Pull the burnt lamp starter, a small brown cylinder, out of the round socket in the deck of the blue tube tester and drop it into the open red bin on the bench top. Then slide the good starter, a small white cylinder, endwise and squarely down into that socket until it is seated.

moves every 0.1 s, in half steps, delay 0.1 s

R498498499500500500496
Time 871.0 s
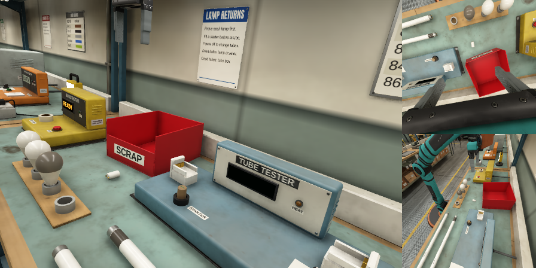C517 R455495414501600500427500568110

R503506495
R512518486501500498490
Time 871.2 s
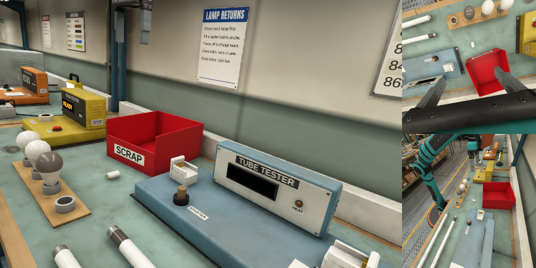C517 R455495414501600500427500568106

R526542472
R544566455505500496490
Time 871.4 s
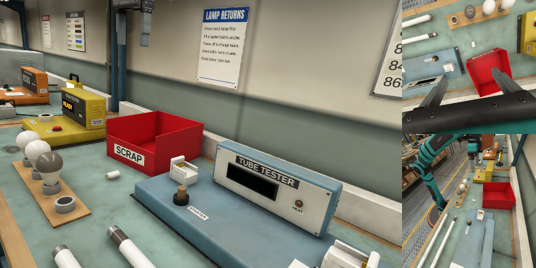C517 R456497413501600501427500568096

R557588444505500496500
R564598437506500494489
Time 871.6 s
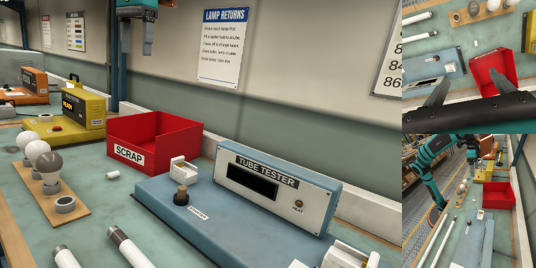C517 R460503409501600502427500568086

R567602436506500494500
R568602435504500493490
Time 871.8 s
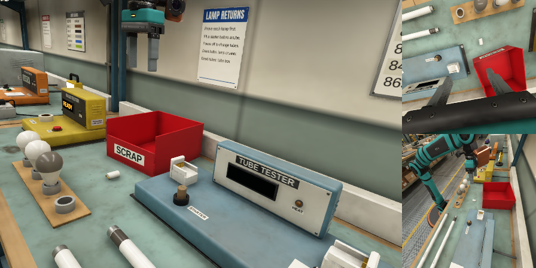C517 R466512404502600504426499568075

R568602435504500493500
R568602435504500493490
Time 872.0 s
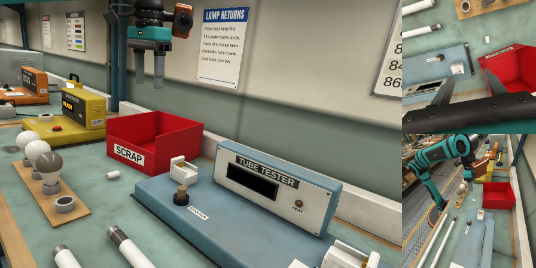C517 R472521399504600505426499568065

R568602435504500493500
R568602435504500493492
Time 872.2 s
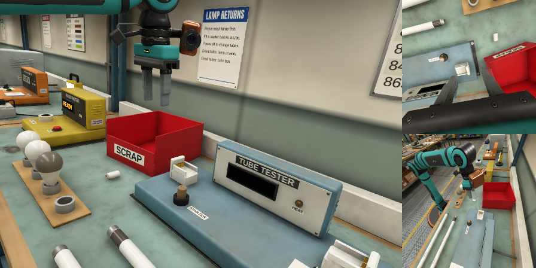C517 R478530393505600507426499568055

R567604436504500493500
R567604436504500493497
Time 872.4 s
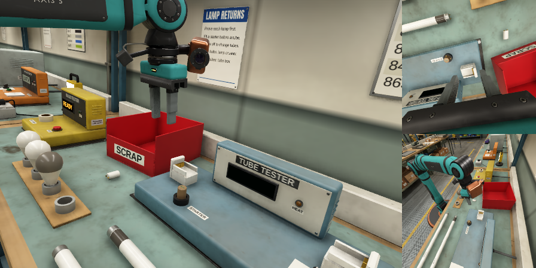C517 R484539388507599508426499568047

R563606439503500495500
R561606442
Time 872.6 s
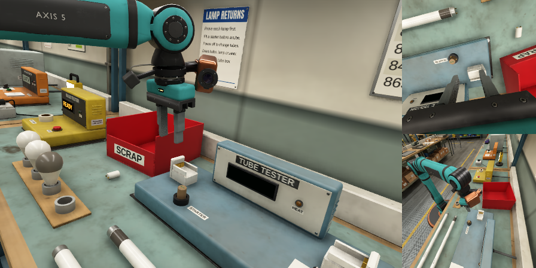C517 R490548382508599510426499568044

R549594451
R536572464
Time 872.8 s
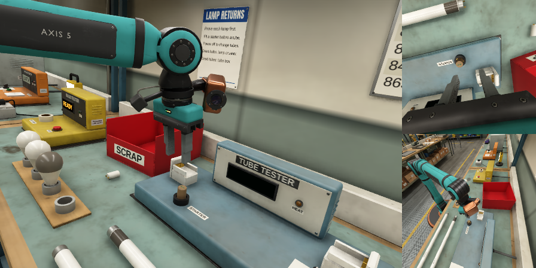C517 R495558378508599510426499568044

R519542479
R507520490
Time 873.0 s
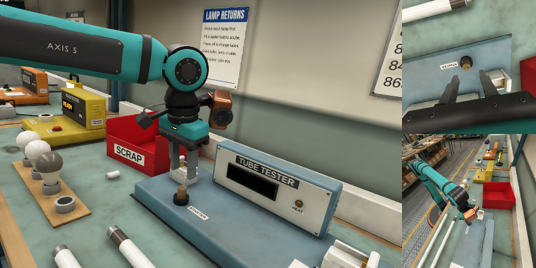C517 R498564375509599510426499568044

R501504496501500498500
hold
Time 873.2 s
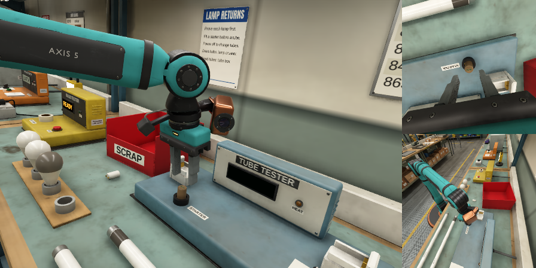C517 R499566374509599510426500568044

hold
R497498501
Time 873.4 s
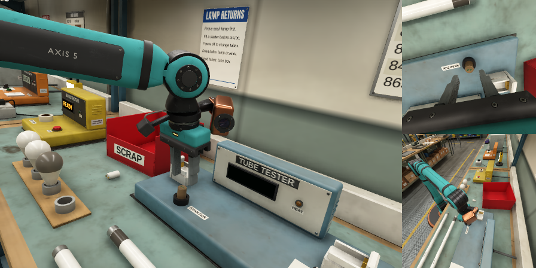C517 R499566374509599511426499568044

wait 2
R496496499
hold
R494496501
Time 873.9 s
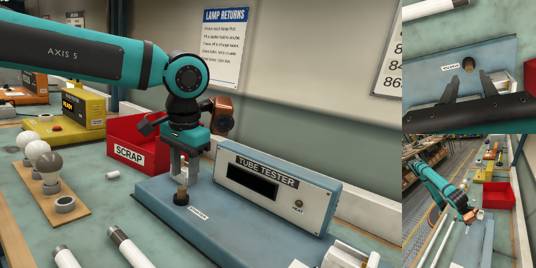C517 R499566374509599511426499568044

hold
R497496501
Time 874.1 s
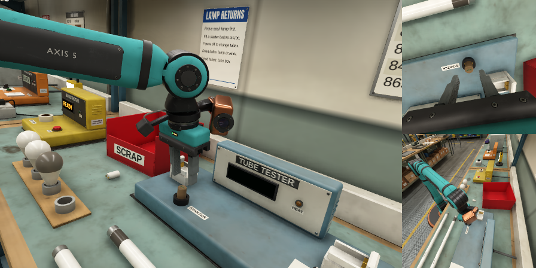C517 R498566374509599511426499568044

hold
hold
R497508501500500500497
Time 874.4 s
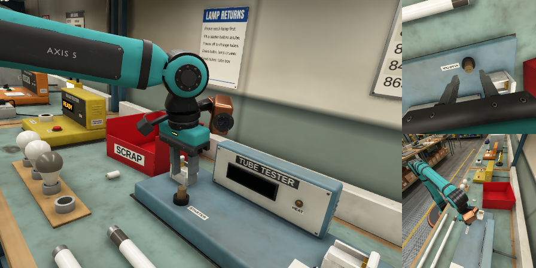C517 R498565374509599511426499568044

R496520499500500500494
R496538499
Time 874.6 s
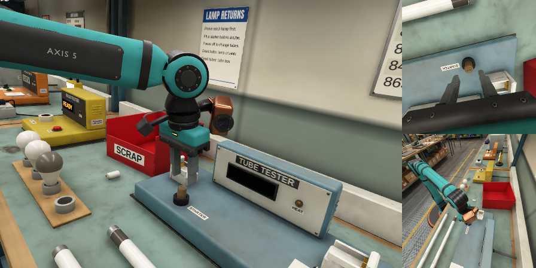C517 R498566374509599511426499568038

R496548499
R497546501
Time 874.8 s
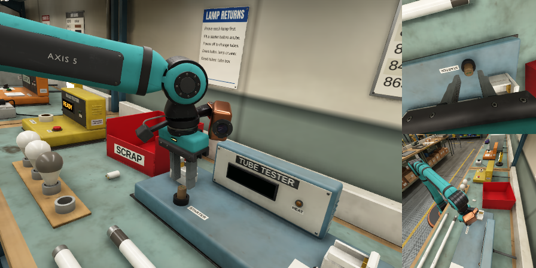C517 R498570374509599511426499568038

R497536501
R498520499
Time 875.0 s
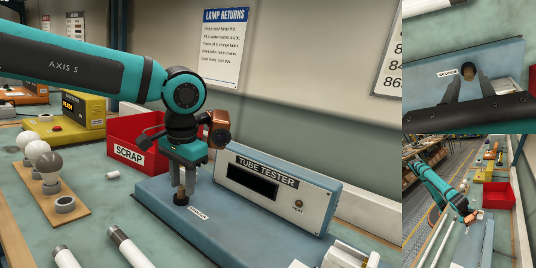C517 R498574374509599511426499568038

R497508498498500499497
R497500498498500499497
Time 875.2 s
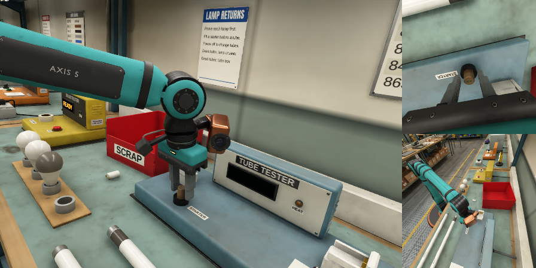C517 R498576374509599510426500568036

R497498501500500500464
hold
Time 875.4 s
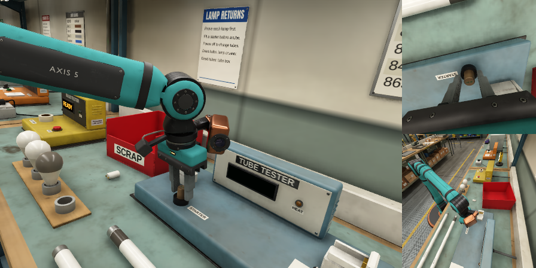C517 R498576374509599510426500568025

hold
hold
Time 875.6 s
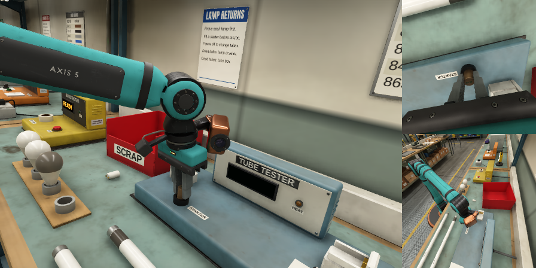C517 R498576374509599510426500568020

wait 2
R497484498
R496470499
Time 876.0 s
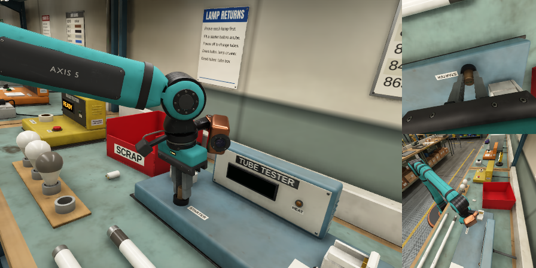C517 R498576374509599510426499568020

R496448502
R494432508
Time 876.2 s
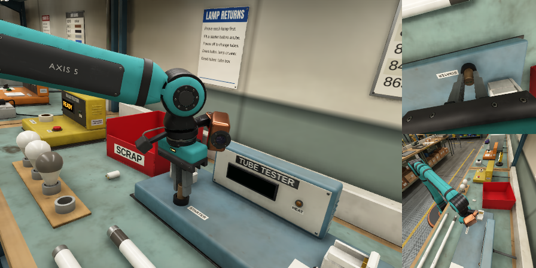C517 R498573374509599511426499568020

R488410525
R479398546
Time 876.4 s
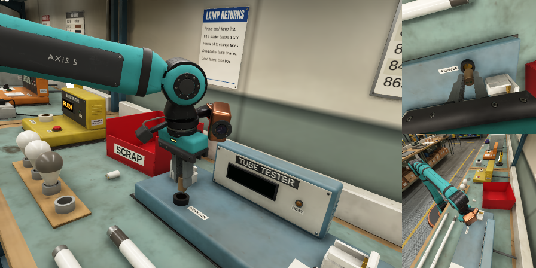C517 R498568375509599510426500568020

R466406576
R457426601
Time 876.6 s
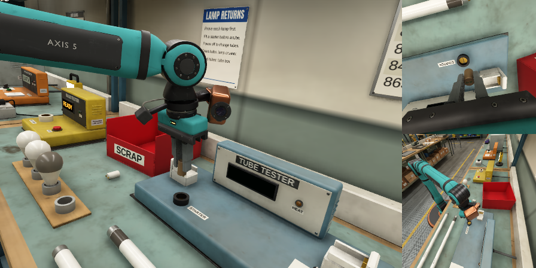C517 R496559379509599510426500568020

R450448618
R447464626
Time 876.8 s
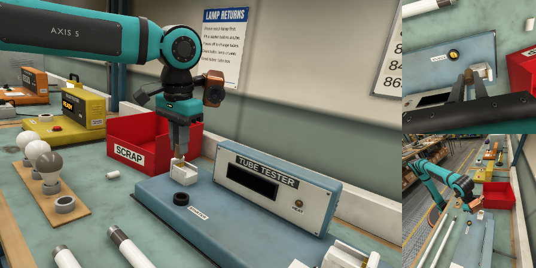C517 R493553388509599510426500568020

R445472629
R445476629
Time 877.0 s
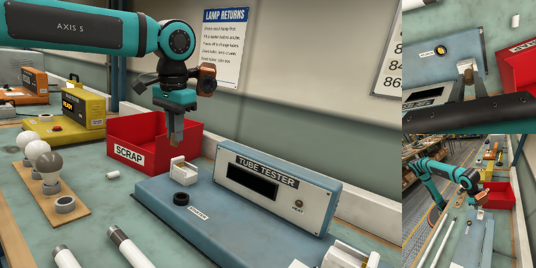C517 R487549401509599510426500568020

R445476629
R444476631
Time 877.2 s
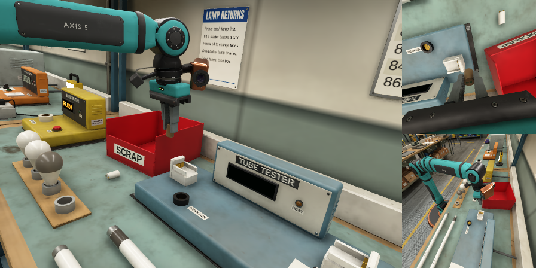C517 R484548410509599510426500568020

R444478631
R446478630
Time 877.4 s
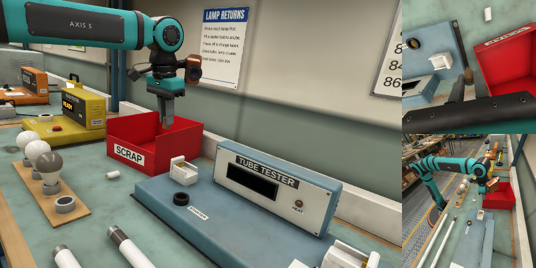C517 R479546421509599510426500568020

R446480630
R448486629
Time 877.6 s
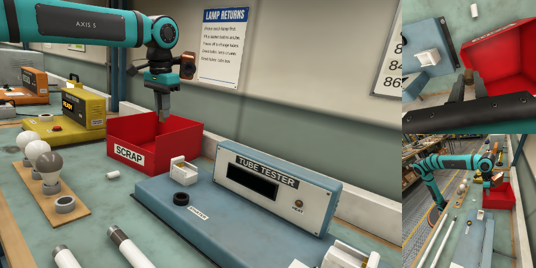C517 R475544432509599510426500568020

R449514620
R453548606
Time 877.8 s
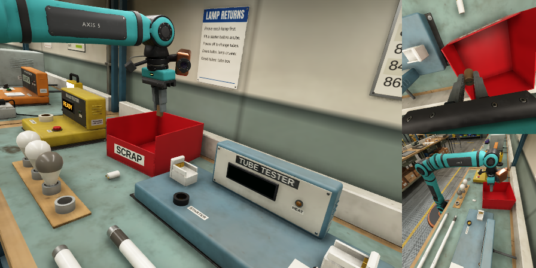C517 R471543443509599510426500568020

R465586578
R478614550
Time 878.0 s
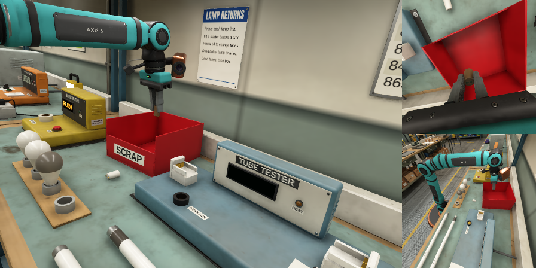C517 R466550454509599510426500568020

R487628527
R491628518
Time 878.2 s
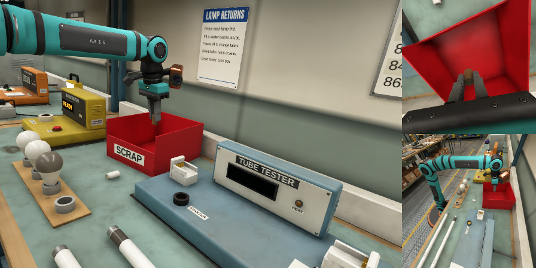C517 R465561457509599510426500568020

R494604513
R494576508501500498522
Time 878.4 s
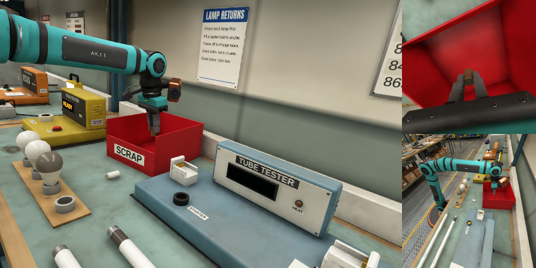C517 R465569458509599510426500568020

R496540502
hold
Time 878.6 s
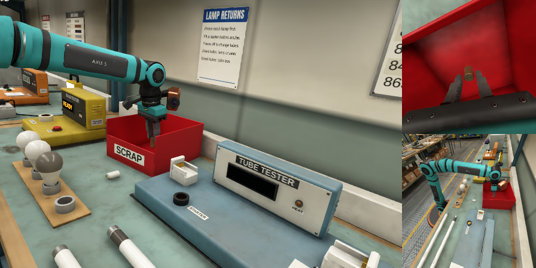C517 R464576459509599510426500568042

R498502499500500500500
hold
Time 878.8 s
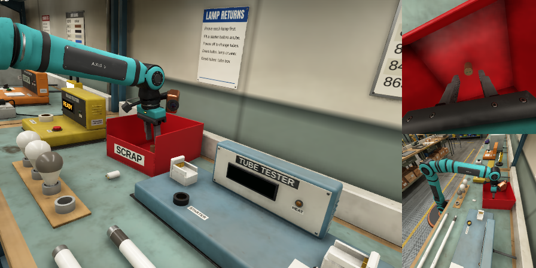C517 R464577459510599511426500568042

R500498500
hold
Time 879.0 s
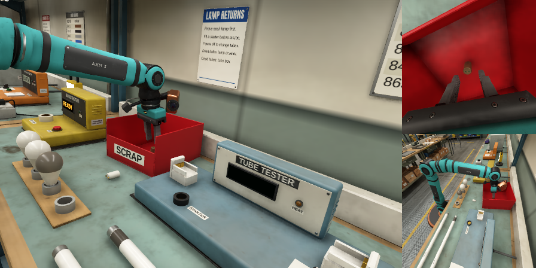C517 R464577459509599510426500568042

hold
hold
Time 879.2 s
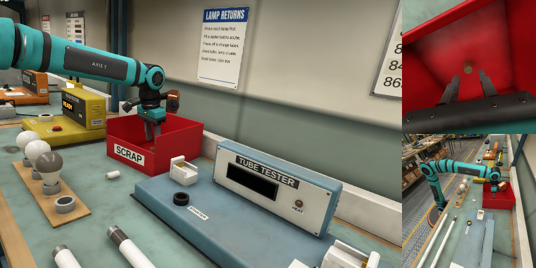C517 R464577459509599510426500568042

hold
hold
R501496496
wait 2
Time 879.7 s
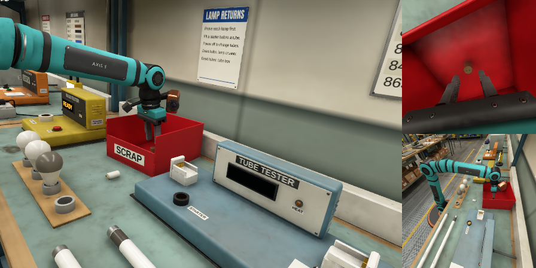C517 R464577459509599510426500568042

hold
hold
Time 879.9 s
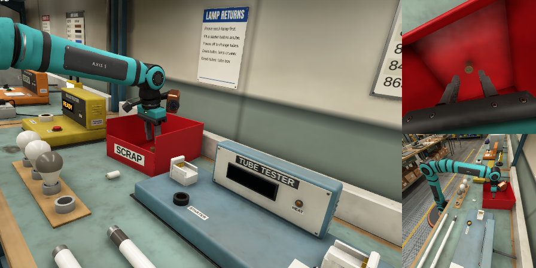C517 R464577459509599510426500568042

R498482496500500500505
R496462492497498501519
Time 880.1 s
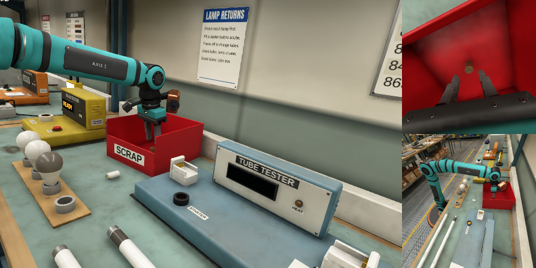C517 R464577459509599510426500568045

R493426486495496504500
R488398478491494506512
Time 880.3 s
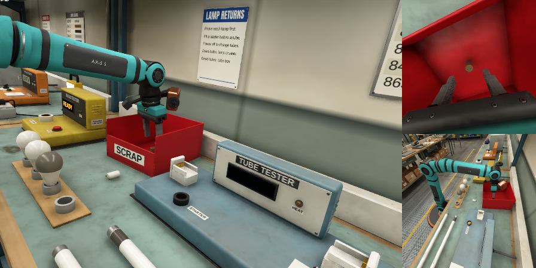C517 R464573458509599510426500567061

R474392456486490510500
R460406430482488512500
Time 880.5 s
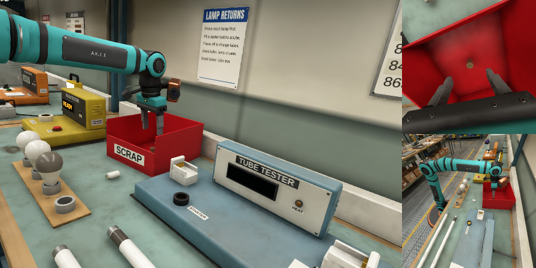C517 R463564456507599507425500566073

R445446403480484515500
R435486384476484518500
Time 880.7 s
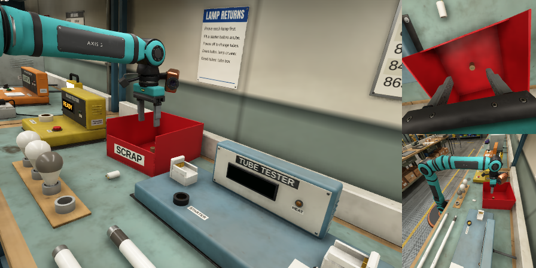C517 R460557450503600502422501563073

R431518377475482519500
R431534377475482519500
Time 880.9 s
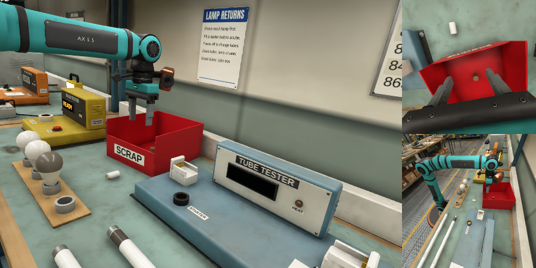C517 R454556441498600496419501559073

R435550382476484518500
R441568393478486514500
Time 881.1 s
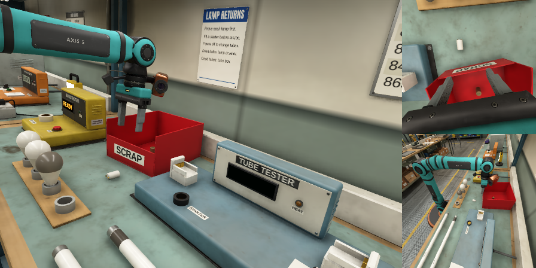C517 R448559430493599488416500554073

R457592423483490511500
R475608454
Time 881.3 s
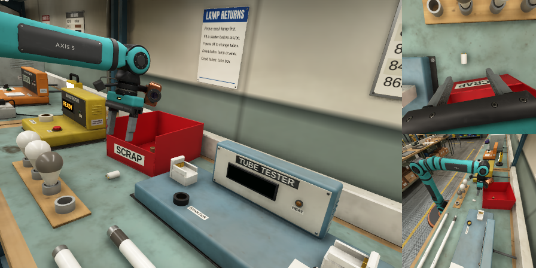C517 R443565422490598482414500551073

R489598481
R496574492
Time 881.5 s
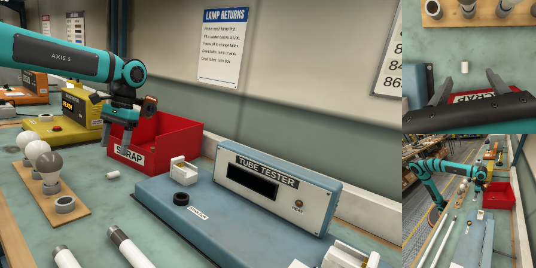C517 R442575418488597480413500550073

R498538496
R497516498
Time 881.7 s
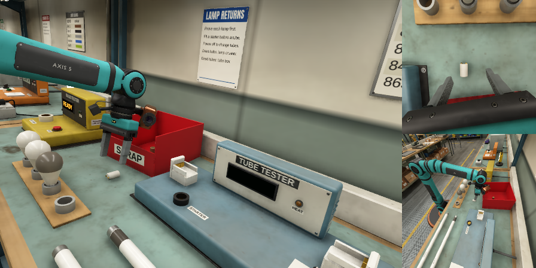C517 R441581418488597479413500550073

hold
hold
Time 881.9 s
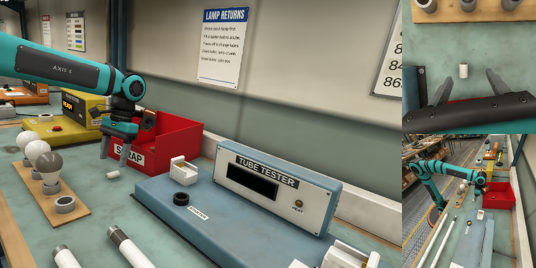C517 R441582418488597479413500550073

hold
R499510497
R499522494
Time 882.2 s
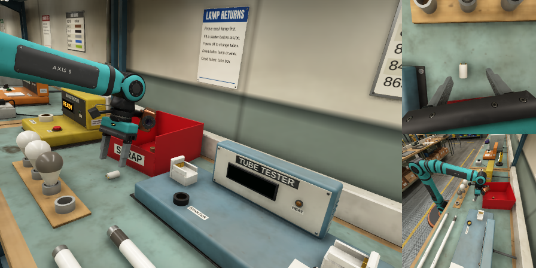C517 R441582418488597479413500550073

R497540493
R497548493
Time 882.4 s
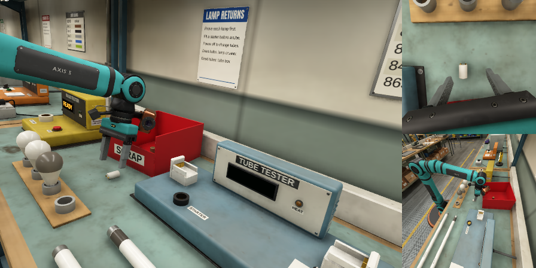C517 R441584418488597479413500550073

R497544493
R498532496
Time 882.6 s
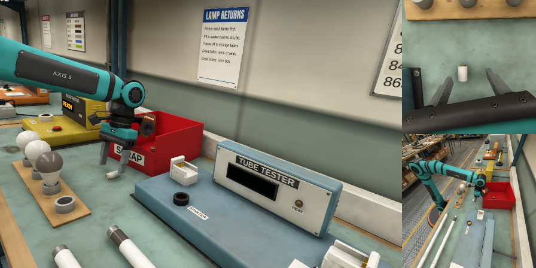C517 R441588417488597479413500550073

hold
R498506499
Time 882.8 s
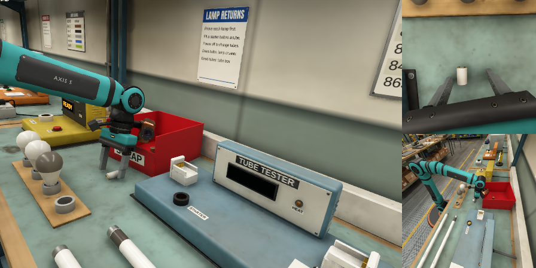C517 R441592417488597479413500550073

hold
R499498497500500500460
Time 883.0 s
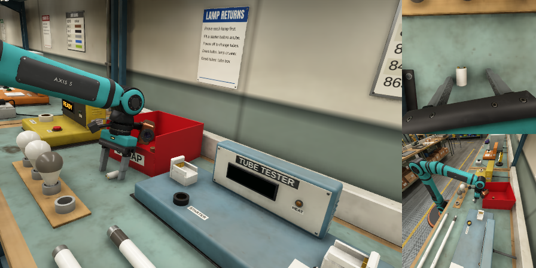C517 R441593417488597479413500550073

R499498497500500500460
R499498497500500500460
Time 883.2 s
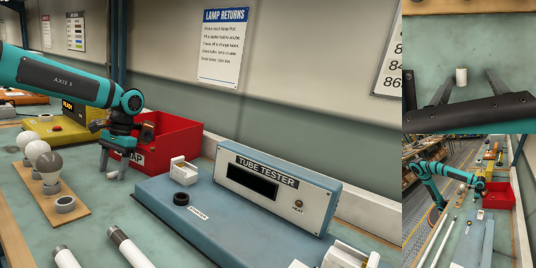C517 R441593417488597479413500550060

R498498499500500500461
hold
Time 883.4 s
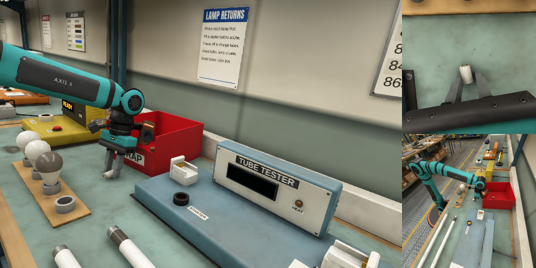C517 R441593417488597479413500550021

hold
hold
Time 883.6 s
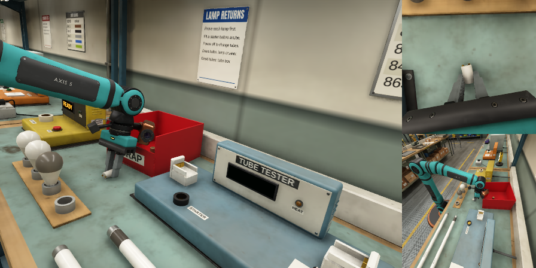C517 R441593417488597479413500550020

hold
R500484500502502497500
R503468502507504490500
R507442504512510482500
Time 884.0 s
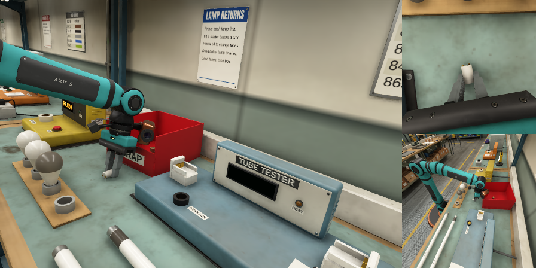C517 R441592417488597479413500550020

R510422507515514474500
R519418501519518467500
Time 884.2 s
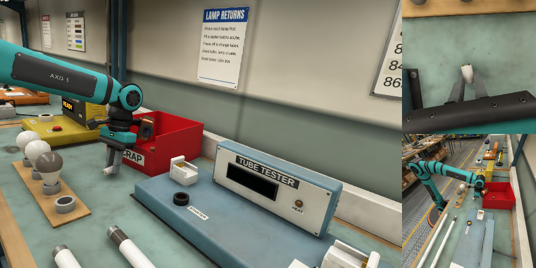C517 R441589417492598482414502552020

R529428493521518466500
R542448477522520464500
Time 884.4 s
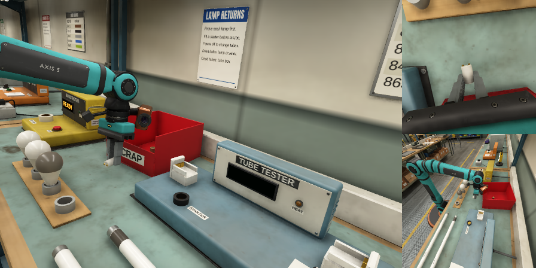C517 R443581418500599487418507556020

R551464467523520465500
R557476459522520464500
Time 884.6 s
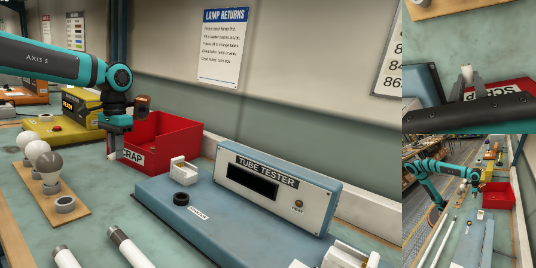C517 R446576417510599493422512561020

R559482455522520464500
R559484455522520464500
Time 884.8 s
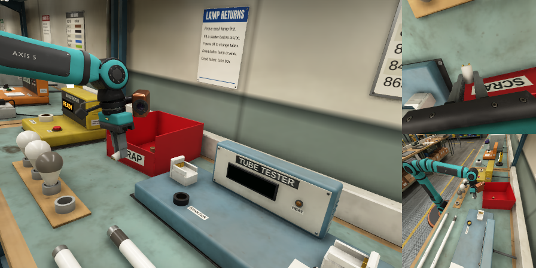C517 R451574413520598499427515567020

R559484455522520464500
R559484455522520464500
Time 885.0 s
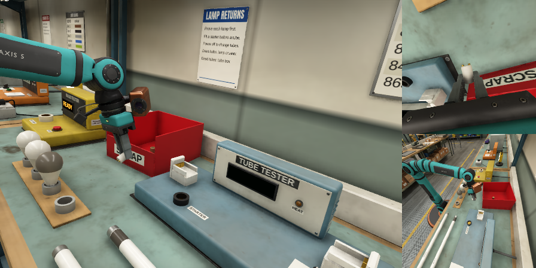C517 R457573409532595505435518574020

R557484454520520463500
R557484454520520463500
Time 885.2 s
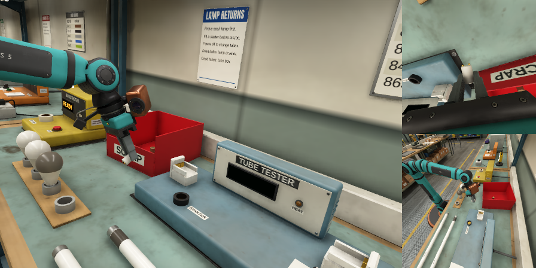C517 R461572406540591508440519577020

R557482454520520463500
R557482454522520464500
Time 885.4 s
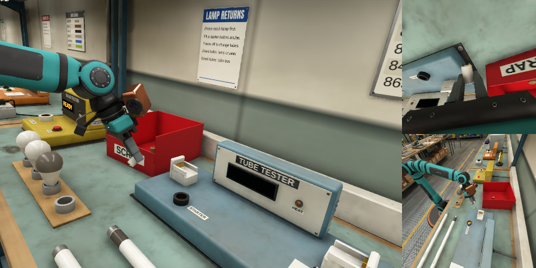C517 R466570402550586511447521582020

R557482454522520464500
R556482453522520464500
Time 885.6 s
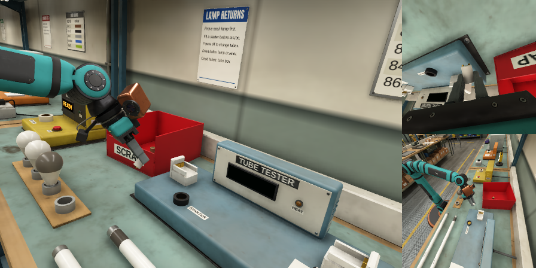C517 R471569398559580513454521586020

R556482453520520463500
R555482450520520463500
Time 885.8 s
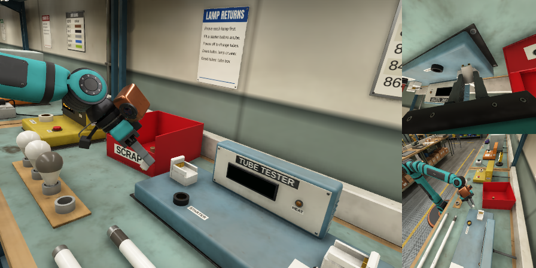C517 R476567395568572514461519590020

R555482450520520463500
R555480450522520464500
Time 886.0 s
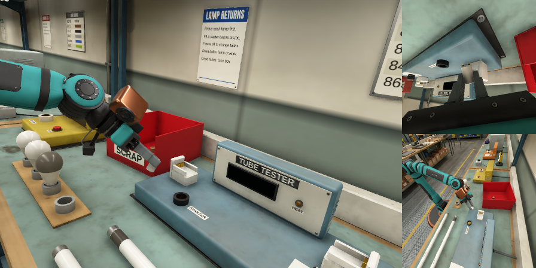C517 R481566390576564514468518593020

R556480449522520464500
R556480449522520464500
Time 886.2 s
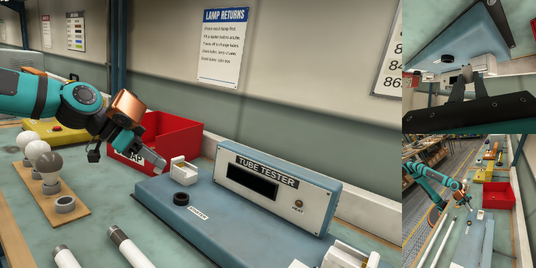C517 R486564386583555513476514596020

R556486449522520464500
R552502451519520465500
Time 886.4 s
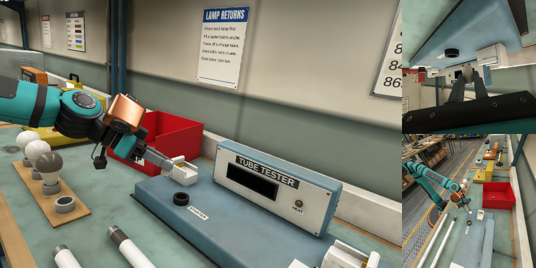C517 R491563382589545511483510598020

R543520457518518469500
R530532470513512477500
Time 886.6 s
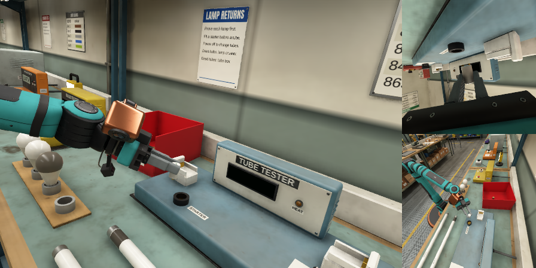C517 R495562378593535508489506599020

R518532481508508484500
R508522491
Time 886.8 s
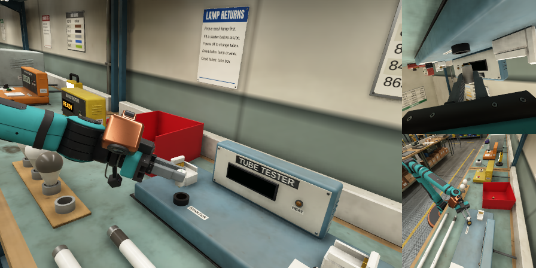C517 R499565375596528506494502600020

hold
hold
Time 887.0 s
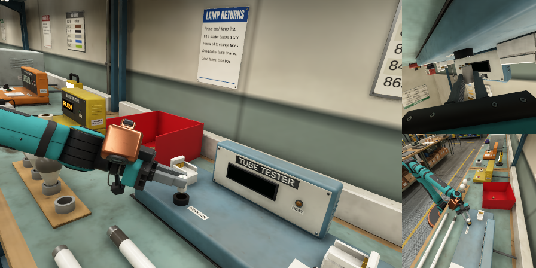C517 R500568374597524504495500600020

hold
hold
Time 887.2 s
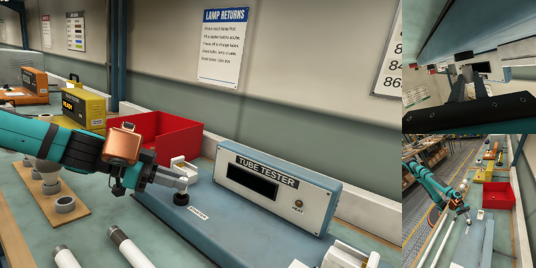C517 R500568374597524504496500600020

R497506498
R497514498
R497520498
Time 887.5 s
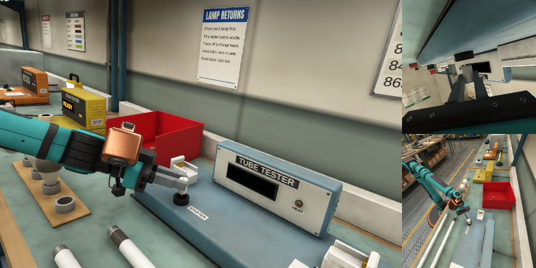C517 R500569374597524504496500600020

R498522499
R498524499
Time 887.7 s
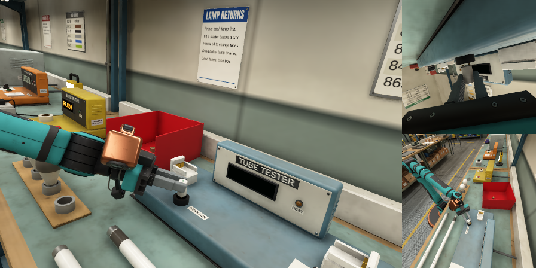C517 R500570374597524504496500600020

R498520499
R498514499
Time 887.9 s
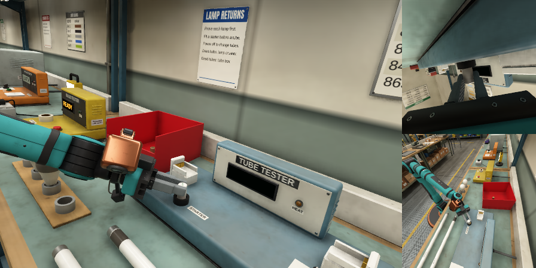C517 R500573374597524504496500600020

hold
hold
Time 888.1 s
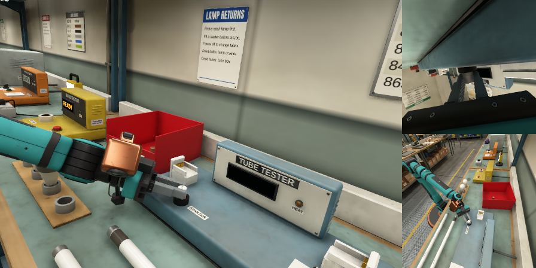C517 R500574374597523504496500600020

hold
R498504499501500503522
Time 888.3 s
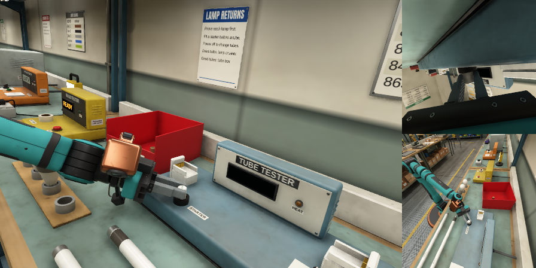C517 R500574374597523504496500600020

hold
hold
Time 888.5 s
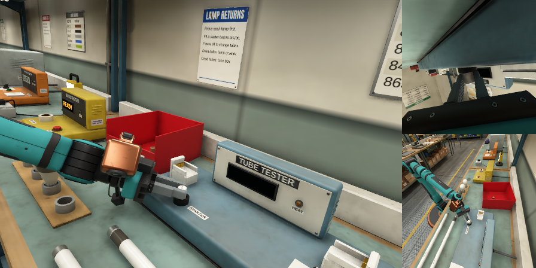C517 R500574374597524504496500600032

R498496499500500500500
R496490499
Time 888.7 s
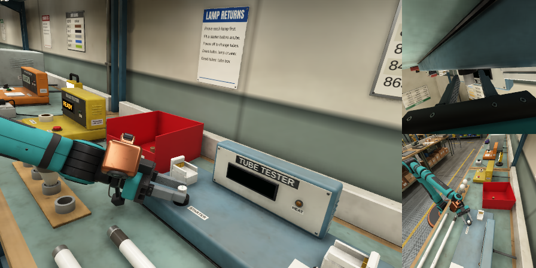C517 R500575374597524504496500600042

R491482499
R478464497
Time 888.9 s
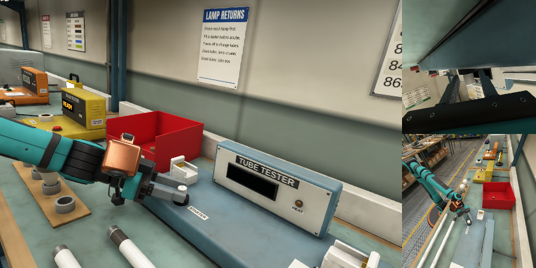C517 R500574374597524504496500600042

R463442497
R449424497
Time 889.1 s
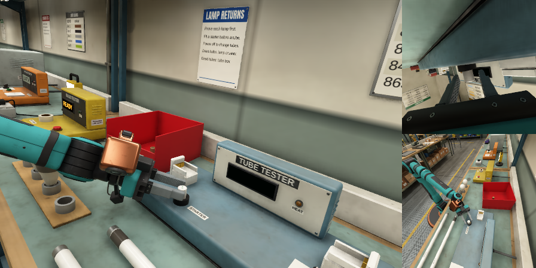C517 R499572374597524504496500600042

R439418498
R442430497
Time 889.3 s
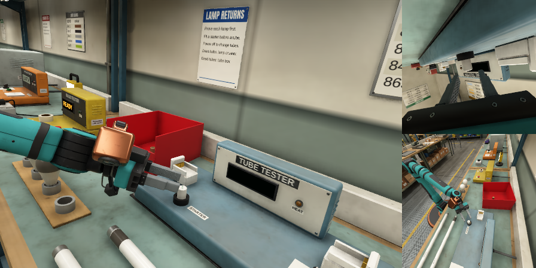C517 R495566373597524504496500600042

R455448496
R471468497
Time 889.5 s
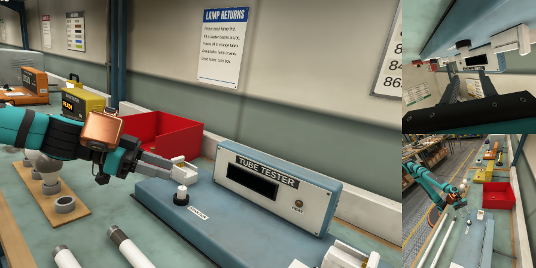C517 R489560373597524504496500600042

R487482498
hold
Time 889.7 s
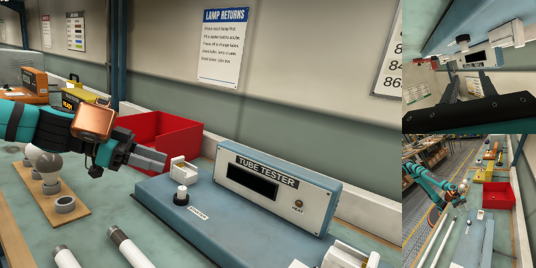C517 R487557373597524504496500600042

hold
R498498499
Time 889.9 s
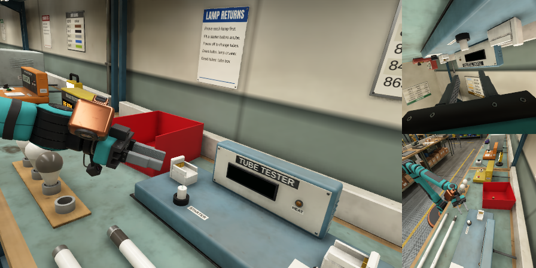C517 R486556373597524504496500600042

hold
hold
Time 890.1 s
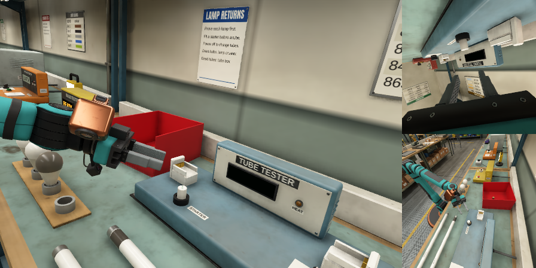C517 R486556373597524504496500600042

hold
hold
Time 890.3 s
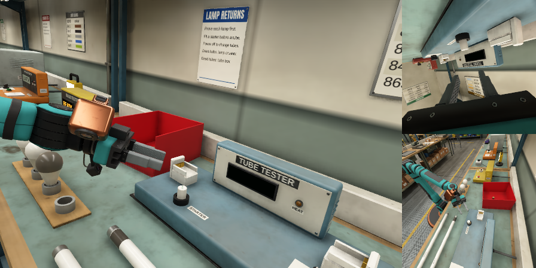C517 R486556373597524504496500600042

hold
hold
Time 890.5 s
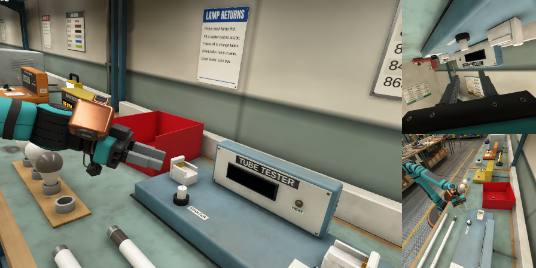C517 R486556373597524504496500600042

hold
hold
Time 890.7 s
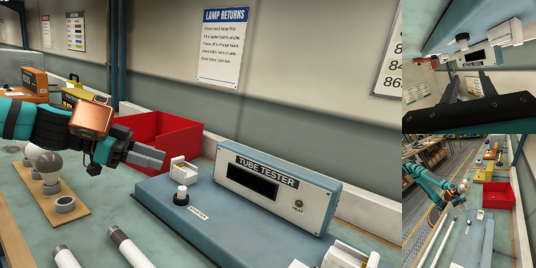C517 R486556373597524504496500600042

done
